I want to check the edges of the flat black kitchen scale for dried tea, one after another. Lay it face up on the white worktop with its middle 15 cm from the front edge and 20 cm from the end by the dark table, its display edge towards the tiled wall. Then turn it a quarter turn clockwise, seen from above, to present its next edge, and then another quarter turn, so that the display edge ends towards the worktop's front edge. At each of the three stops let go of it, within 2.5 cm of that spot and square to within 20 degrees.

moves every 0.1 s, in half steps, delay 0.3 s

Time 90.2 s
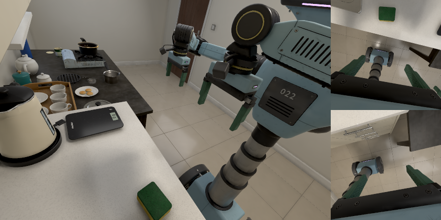C536 R525581427500600500447500585110e556549491 L544559332500600500448500585110e602516284

hold
R500504500 L500504500
R500516500e500518500 L500518500e500518500
R500534500e500534500 L500534500e500534500
R500548500e500546500 L500548500e500544500
R500554500e500552500 L500554500e499548498
R500550500e500550500 L500550500e499548498
R500544500e500544500 L500542500e500544500
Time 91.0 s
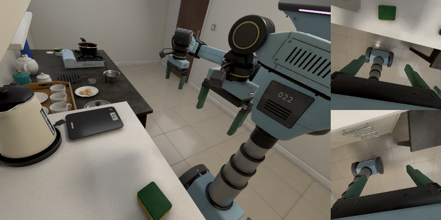C536 R525586427500600500447500585110e556553491 L544565332500600500448500585110e602519284

R500542500e500542500 L500540500e500542500
R500540500e500540500 L500542500e500542500
R500534500e500536500 L500536500e501538502
R500524500e500526500 L500526500e501532504
hold
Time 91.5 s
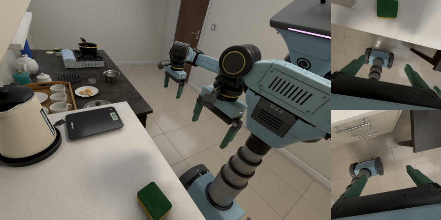C536 R525599427500600500447500585110e556566491 L544578332500600500448500585110e601532284

L500500500
hold
hold
hold
R500502500
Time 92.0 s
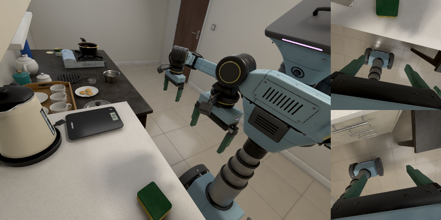C536 R525603427500600500447500585110e556571491 L544582332500600500448500585110e602538285

Re497510497
Re495520494
Re495524494
Re495528494
R500500500500500500460e491532486
R486502496498502501460e495506497
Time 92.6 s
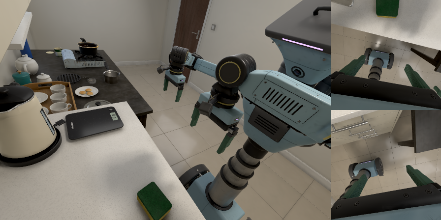C536 R525603427500600500447500585110e555573490 L544582332500600500448500585110e602538284

R464504491497502505460e494482499
R440504488493504511460e489484493
R419504481492506515460e476514478
R407508479490508516460
R400508477490508519460
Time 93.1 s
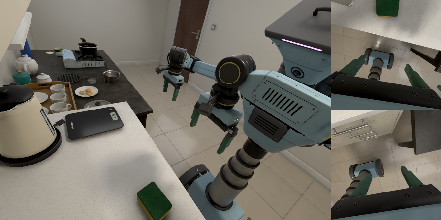C536 R520604426497600498448500586068e553575488 L544582332500600500448500585110e602538284

R396508475491508521469
R396508475491510521500
R396508475491510521500
R394508476491508521500
R394508476491508521500
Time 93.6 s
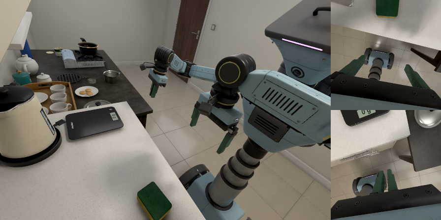C536 R494605420481598490455500589000e544586477 L544582332500600500448500585110e602538284

R394510476492510522500
R397510477492510522500
R397508477492508522500
R397508477492508522500
R394508476492508522500
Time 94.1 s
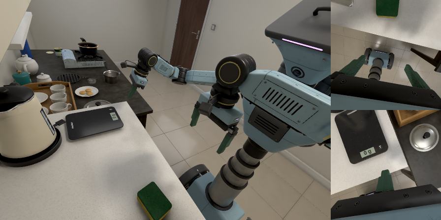C536 R466607413463592485463500593000e536591463 L544582332500600500448500585110e602538284

R394508476492510522500
R396508475492510522500
R397512474495508522500
R397514477495508522500
R412530479495508519500
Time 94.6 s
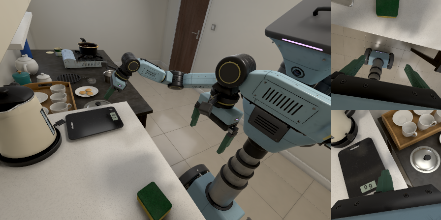C536 R440609408447583483469500595000e530591450 L544582332500600500448500585110e602538284

R435554484496506514500
R463564490498504510500
R485556494
R497538500
R500518500
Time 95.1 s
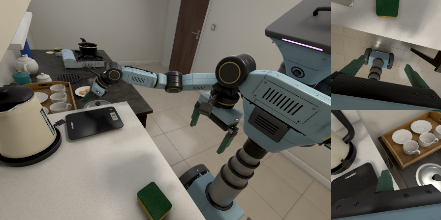C536 R415617402433572483476500597000e525584427 L544582332500600500448500585110e602538284

hold
hold
hold
R500506500
R500510500
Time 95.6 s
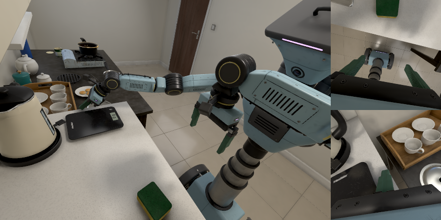C536 R414623402431571483477500597000e525586425 L544582332500600500448500585110e602538284

R500512500
R500512500
R500500500
hold
hold
hold
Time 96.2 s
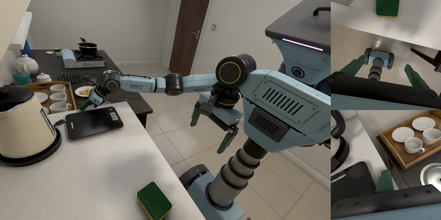C536 R414625402431570483477500597000e525586425 L545582332500600500448500585110e602538284

hold
hold
R510496484 L509500492
R520492468 L520500481
R521494456502494499500 L537500466
R516496447502486496500 L551500452
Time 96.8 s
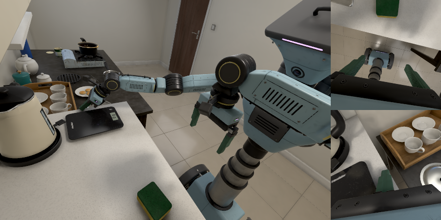C536 R414624402431571483477500597000e525587426 L545582332500600500448500585110e602538284

R517498433501478494500 L562500440
R522500424501472494500 L570500434
R528500422502470493500 L574500433
R531502422502472493500 L571500435e572506440
R535500424502472493500 L566500439e570504449
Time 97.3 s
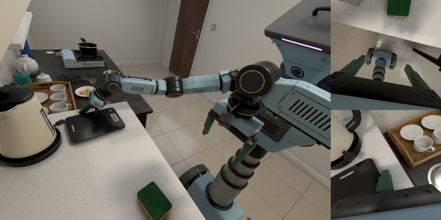C536 R419623388435573476466500594000e526588422 L557582320499600500448499585110e614539268

R541502427504470492500 L557500447e565504459
R546502430505470493500 L543500461
R550502432503472495500 L528500474
R554502437503472495500 L513500487
R555502441503472495500 L505500496
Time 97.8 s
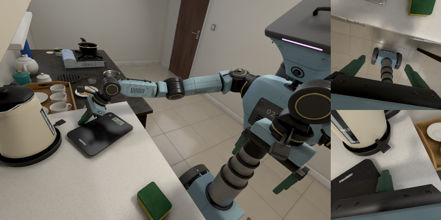C536 R426624371446577465445500583000e526587417 L573582305499600501448499585110e630540257

R558500444503472495500
R557502453505474493500
R547502466503480495500
R530496477502488496500
R506476492503500495500
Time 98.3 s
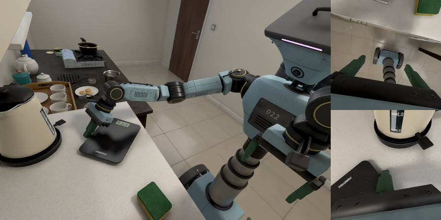C536 R442624354461581455424499565000e527592414 L577582302500600501448500585110e634541255

R494454492508512494500
R518456477509522492500
R551474458511524491500
R571490448511524491500e507512481
R580496443508522491500
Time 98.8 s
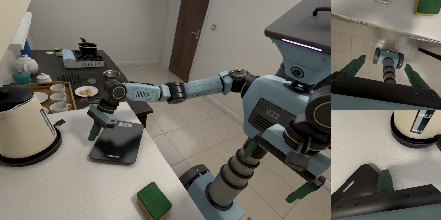C536 R446617349466584459423500564000e527588410 L577582302500600500448500585110e634541255

R583500444508520491500
R583500444508520491500
R585500442508522491500
R580500443507520489500
R570500452505516491500
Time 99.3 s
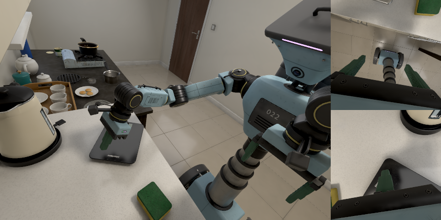C536 R464615336466590472437500577000e529591405 L577582302500600500448500585110e634541255

R553500464505514493500
R530502480
hold
hold
hold
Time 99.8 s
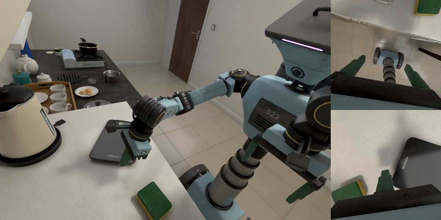C536 R484616323469594483451500587000e534592393 L577582302500600500448500585110e634541255

R497518503502506496500
R492538506502510493500
R493542516503510495500
R497534531502508496500
R512518545
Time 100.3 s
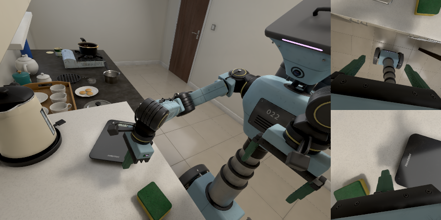C536 R485618323471595485454500589000e535593391 L577582302500600500448500585110e634541255

R525504552500498500500
R531500565500496500500
R530500574502496499500
R526500578502494499500e495526575
R520500580502494499500e491512583
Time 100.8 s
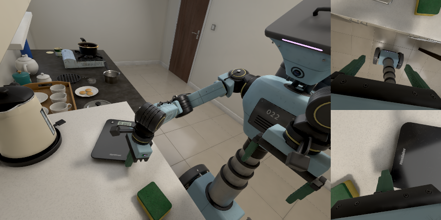C536 R487624331472595487457500590000e535600399 L577582302500600501448499585110e634541255

R514500582502494499500e486496592
R508500582502494499500e486484598
R502500584503494500500e487474600
R500500584503494500500e496476595
R492500585502494499500
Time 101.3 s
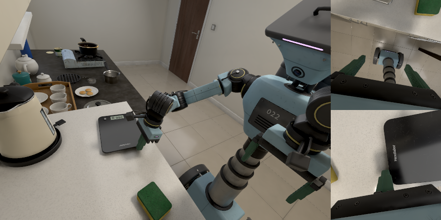C536 R494624353474595485452501588000e532605426 L577582302500600501448499585110e634541255

R486500582500494500500
R480500582500496500500
R473500580503496500500
R469498575503494500500
R467498567500494500500
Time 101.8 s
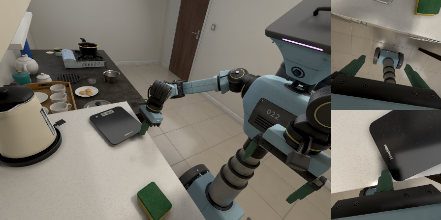C536 R493624374475595483446501584000e534601448 L577582302500600501448499585110e634541255

R471500550
R480494535
R494470518500506503500
R499444511498512507500
R471454527498516507500
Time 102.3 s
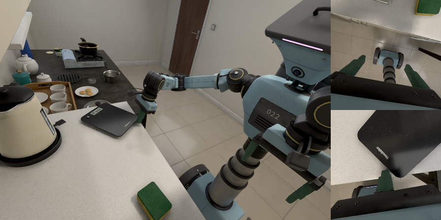C536 R487624390476595482443501582000e537597459 L577582302500600500448500585110e634541255

R434480552497516505500
R415496566497516505500
R411500572497514505500
R413500570497514505500
R412500569498514507500
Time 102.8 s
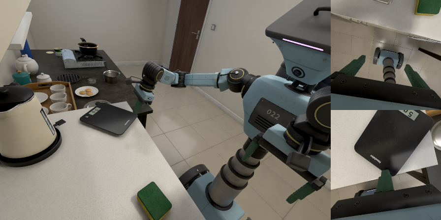C536 R477615399469594484453500588000e536593462 L577582302500600500448500585110e634541255

R412500569498514507500
R413502567498514507500
R427502556499514506500
R444502542501510504500
R467500523
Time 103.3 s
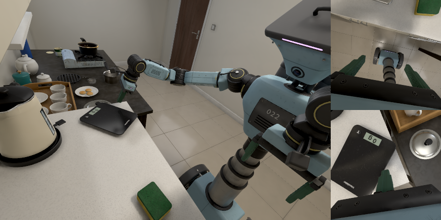C536 R453615418463592486465501594000e534589460 L577582302500600500448500585110e634541255

R488500507500502503500
hold
hold
R498518494500506500500
R495536488500510500500
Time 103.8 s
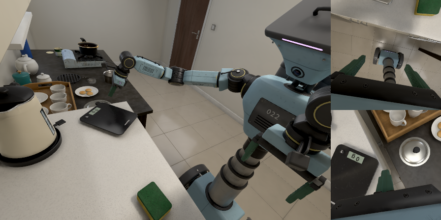C536 R443615426460591487471500596000e532588457 L577582302500600500448500585110e634541255

R495542478500512500500
R490536469501510502500
R481522459501504504500
R472506453498496507500
R465500443496490508500
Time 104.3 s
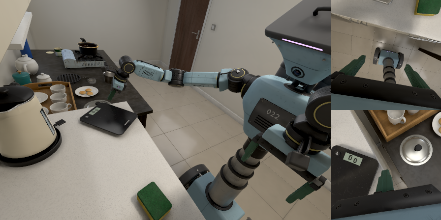C536 R442622422459591490478500598000e531591453 L577582302500600500448500585110e634541255

R465500433498488510500
R468498425497488513500
R473498421496488514500
R479498421495486512500
R486498421495486512500
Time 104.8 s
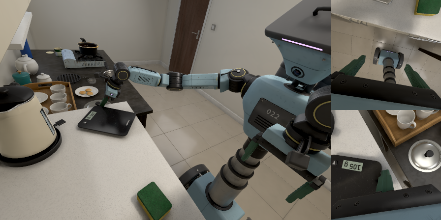C536 R434624409453588488473499596000e528590441 L577582302500600500448500585110e634541255

R493498423496488511500
R498498429495488509500
R499498443495490507500
R500494463497494505500
R498474486498496501500
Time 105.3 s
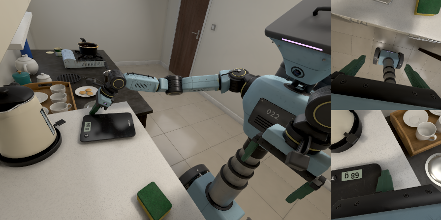C536 R430624389446582480464499593000e526591430 L577582302500600500448500585110e634541255

R495450509500498497500
R501432533502498493500
R517434546504498489500
R545458548505498488500
R572488549507498489500
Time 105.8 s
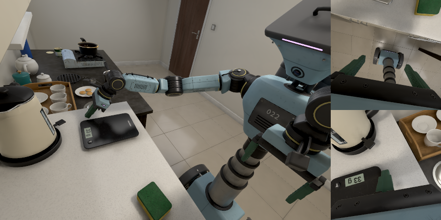C536 R429617385446581476460500591000e525587429 L577582302500600500448500585110e634541255

R584506550505498491500
R584508550504498489500
R572508539502498490500e525512570
R556506529504498492500
R531504516
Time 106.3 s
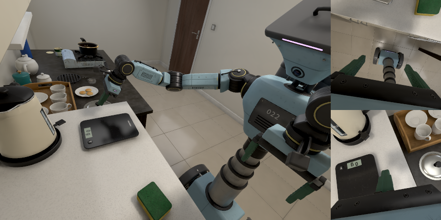C536 R443609397453586479458499591000e528590444 L577582302500600501448500585110e634541255

R511502507500500497500
hold
R500502500
hold
hold
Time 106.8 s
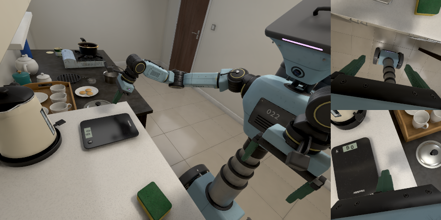C536 R455610404458589481457499590000e533592455 L577582302500600501448500585110e634541255

R503514500
R508530501
R508544501
R506550501
R503544500
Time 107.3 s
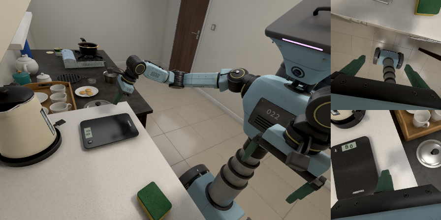C536 R455613404458589480457500590000e533592456 L577582302500600500448500585110e634541255

R501532502
R500516500
R500506500
hold
hold
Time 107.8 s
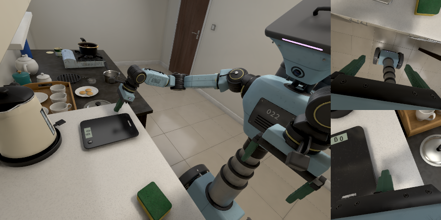C536 R456623404458589480457500590000e536597458 L577582302500600500448500585110e634541255

R500502500
R500506500
R500512500
R500512500
R500512500
R500512500
R500500500
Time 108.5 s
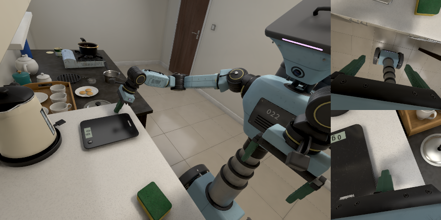C536 R456625404458589480457500590000e536598458 L577582302500600500448500585110e634541255

hold
hold
hold
hold
hold
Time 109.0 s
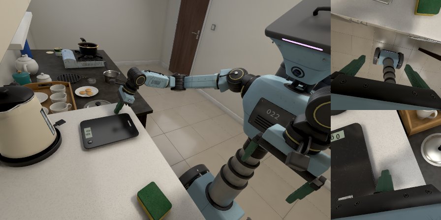C536 R456626404458589480457500590000e536598458 L577582302500600500448500585110e634541255

R513496487
R527492473498502501500
R538494468500504500500
R547498472500506497500
R559498464499506498500
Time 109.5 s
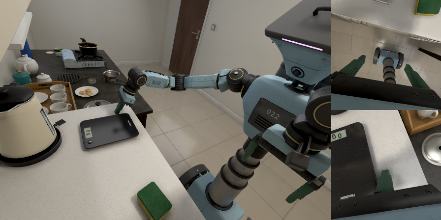C536 R458625402458589480457500590000e536598458 L577582302500600500448500585110e634541255

R565498456499506498500
R566500448500506497500
R563500442500508497500
R558500436500508497500
R552500431500508497500
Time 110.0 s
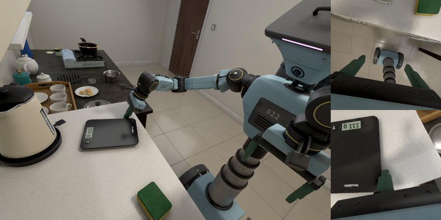C536 R473624393458589483463500593000e538601458 L577582302500600500448500585110e634541255

R544500424499506498500
R537502422499506498500
R530500420502508499500
R522500417502508499500
R514500418500508497500
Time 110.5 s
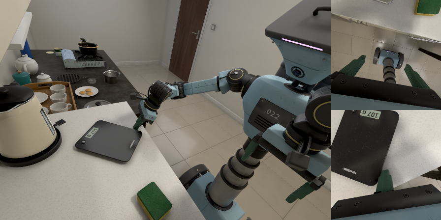C536 R487624374458590487471500596000e535606444 L577582302500600500448500585110e634541255

R508500425499506498500
R504500442499504498500
R501496460
R504476483498498501500
R507454496500492503500e482468507
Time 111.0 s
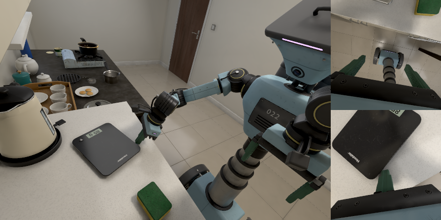C536 R491624355459591491478500597000e533607424 L577582302500600500448500585110e634541255

R497456474500488503500e478454492
R484472438498486501500e486460455
R477490413498488501500e496472430
R473496408500488503500
R471498407500488503500
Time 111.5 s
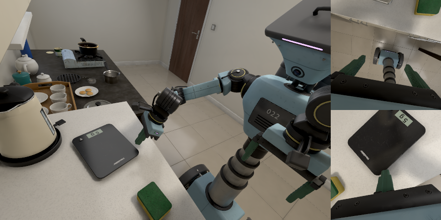C536 R490616346458590487470500596000e530599418 L577582302500600500448500585110e634541255

R470500408500490503500
R470500408497490503500
R471498409497488503500
R476498424500490503500
R482500442500492503500
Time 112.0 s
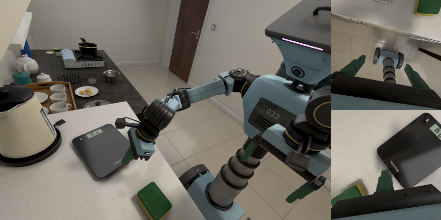C536 R483616323459589483462500593000e531593400 L577582302500600500448500585110e634541255

R490500469
R495500491
hold
hold
R490516503500496500500
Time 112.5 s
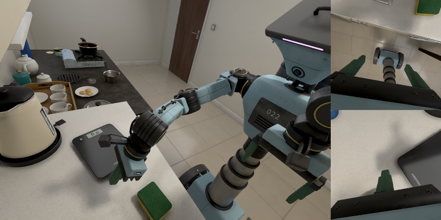C536 R479615308459589480456500590000e537583383 L577582302500600500448500585110e634541255

R481532508500492500500
R470540514500490500500
R464538520500492500500
R466524528
R470510536
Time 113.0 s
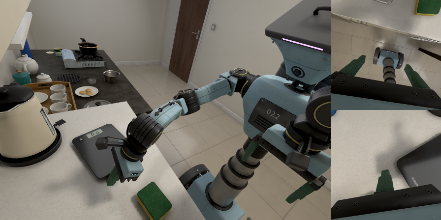C536 R475621310460589478452500588000e537584384 L577582302500600500448500585110e634541255

R468502545500502500500
R460502562500506500500
R458502572500506500500
R461500572500506500500
R464500566503508500500
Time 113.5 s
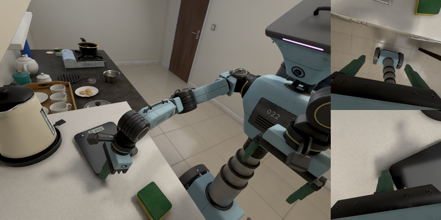C536 R467624318460589477451500587000e535586388 L577582302500600501448499585110e634541255

R469500563
R476500549500504500500
R486496533500504500500
R499470506
R508442491502502499500
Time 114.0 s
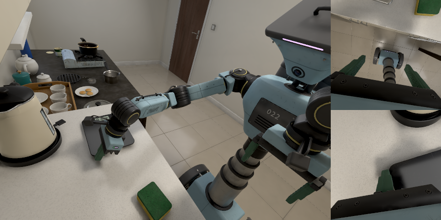C536 R458624334459589479455500589000e530588399 L577582302500600501448499585110e634541255

R508430506
R504438539502502499500
R492462575500502497500
R484490599500502497500
R480506610
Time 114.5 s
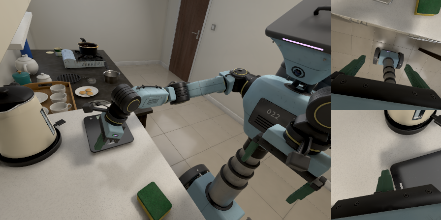C536 R458612338459589480457500590000e528584401 L577582302500600501448499585110e634541255

R480506610502502499500
R480504610500502497500e498508585
R482506609500502497500e500502581
R482506609
R481504612502502499500
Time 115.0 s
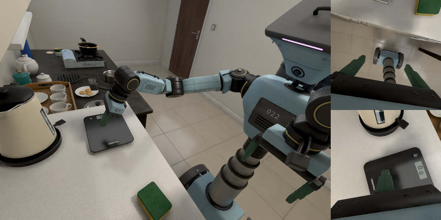C536 R453610368460590481458500591000e525588426 L577582302500600501448500585110e634541255

R481504612
R482504606500502497500
R485504594
R488504573
R492502540
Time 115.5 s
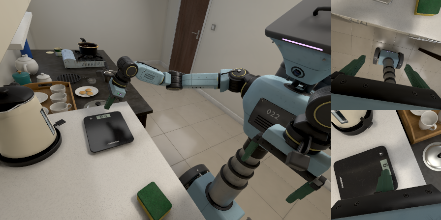C536 R448611397461590482460500591000e528588445 L577582302500600500448500585110e634541255

hold
hold
hold
hold
hold
hold
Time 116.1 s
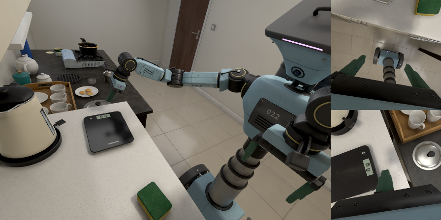C536 R446612407461590483460500592000e529588450 L577582302500600500448500585110e634541255

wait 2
R501518494
R502538490
R504556483
R507558481
R518540477500502500500
R530518477500504500500
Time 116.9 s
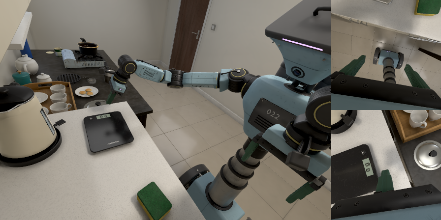C536 R447616406461590483460500592000e530589450 L577582302500600500448500585110e634541255

R547506479500506500500
R562502477500508500500
R572502471499508498500
R572500468499508498500e512508521
R569500464499510498500
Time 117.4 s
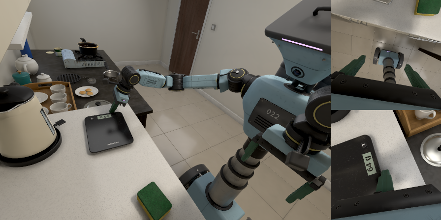C536 R453624401460590484463500593000e532595452 L577582302500600500448500585110e634541255

R566498458500510500500
R565498453500510500500
R561498449499510498500
R556498445499510498500
R552498441500508500500
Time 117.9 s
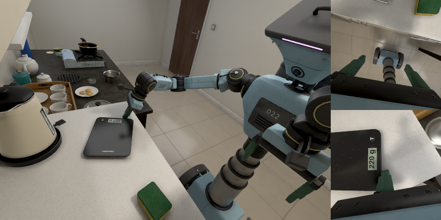C536 R473624391459590488472500596000e536599455 L577582302500600500448500585110e634541255

R545500439500508500500
R538500442499508498500
R528500453499506498500
R517494467
R513470487498494501500e489482496
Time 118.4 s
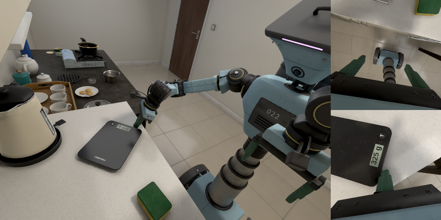C536 R486624379458590492480499598000e535603447 L577582302500600500448500585110e634541255

R510446497498488501500e482458513
R501454467500484500500e479462481
R493478420500482500500
R488494392500480500500
R488498392500482500500
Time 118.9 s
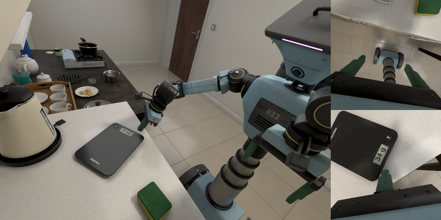C536 R491617372458590491478500598000e531599440 L577582302500600500448500585110e634541255

R488498395500484500500
R488500392500484500500
R487500391500484500500
R488500395498484501500
R490498410498486501500
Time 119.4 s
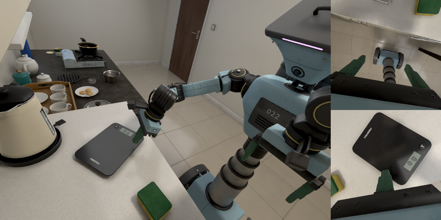C536 R488616344461591484462500593000e529595416 L577582302500600500448500585110e634541255

R492498431498488501500
R494500461
hold
hold
hold
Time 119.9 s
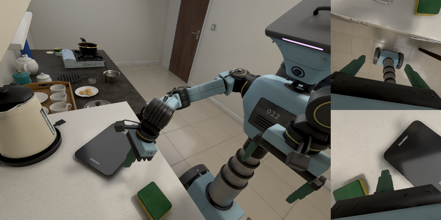C536 R486616322463591479451500587000e531590399 L577582302500600500448500585110e634541255

R500500500
hold
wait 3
R497518505
R492536509
R483542514
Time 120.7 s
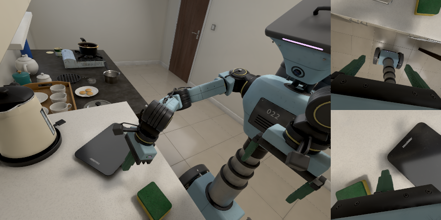C536 R485616320463591479451500587000e531590398 L577582302500600500448500585110e634541255

R473536517500498500500
R464520522500500500500
R455506527500504500500
R438502539501508502500
R432502546502508499500
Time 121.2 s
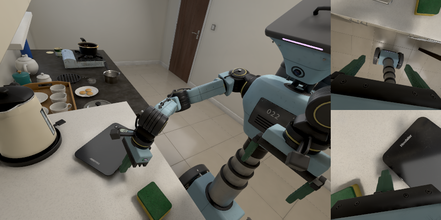C536 R481624323463590478450501587000e531593401 L577582302500600500448500585110e634541255

R436502554502508499500
R440502556501508502500
R445500556501508502500e489486525
R454500554501508502500e489488525
R463500546e491492518
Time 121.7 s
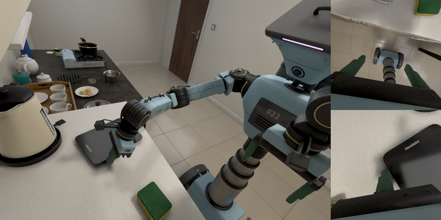C536 R466624333463591480455501589000e529590404 L577582302500600501448500585110e634541254

R477496532503504500500e496492511
R492482515
R505464496500502500500
R511448483
R514442476
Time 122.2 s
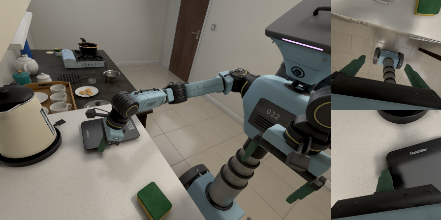C536 R457624344462591482458500591000e527587408 L577582302500600500448500585110e634541255

R512448480
R507460486
R505478493
hold
hold
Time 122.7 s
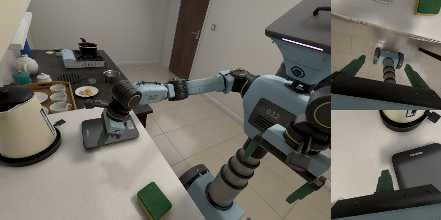C536 R460611340461590482459500591000e527581404 L577582302500600500448500585110e634541255

hold
R512490508502500499540
R530476517503500495540
R546464527504500492540
R555460535502500490540
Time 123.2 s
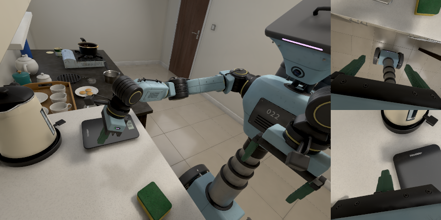C536 R461608340462591483459500591007e527581404 L577582302500600500448500585110e634541255

R563460538504500489540
R565462540505500488540e491492533
R566464539505500488540e491482542
R562466537505500488531e492474546
R550474531505500491500e492470538
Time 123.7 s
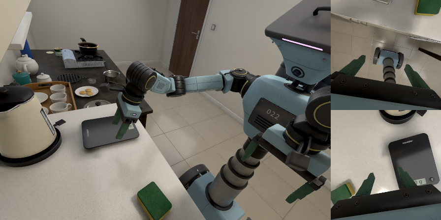C536 R476598349469594486459500591079e525581414 L577582302500600501448500585110e634541255

R536482522504500492500e496478529
R520492512e497486515
hold
hold
R500500500
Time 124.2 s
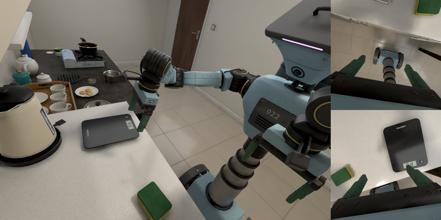C536 R488592355476596489459500591110e523576422 L577582302500600500448500585110e634541255

hold
hold
hold
hold
hold
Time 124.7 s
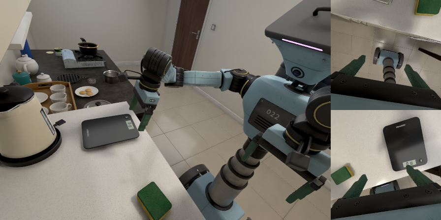C536 R488592356477597489459500591110e523575423 L577582302500600500448500585110e634541255

hold
hold
hold
hold
hold
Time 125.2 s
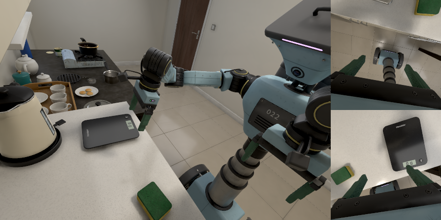C536 R488592356477597489459500591110e523575423 L577582302500600500448500585110e634541255

done
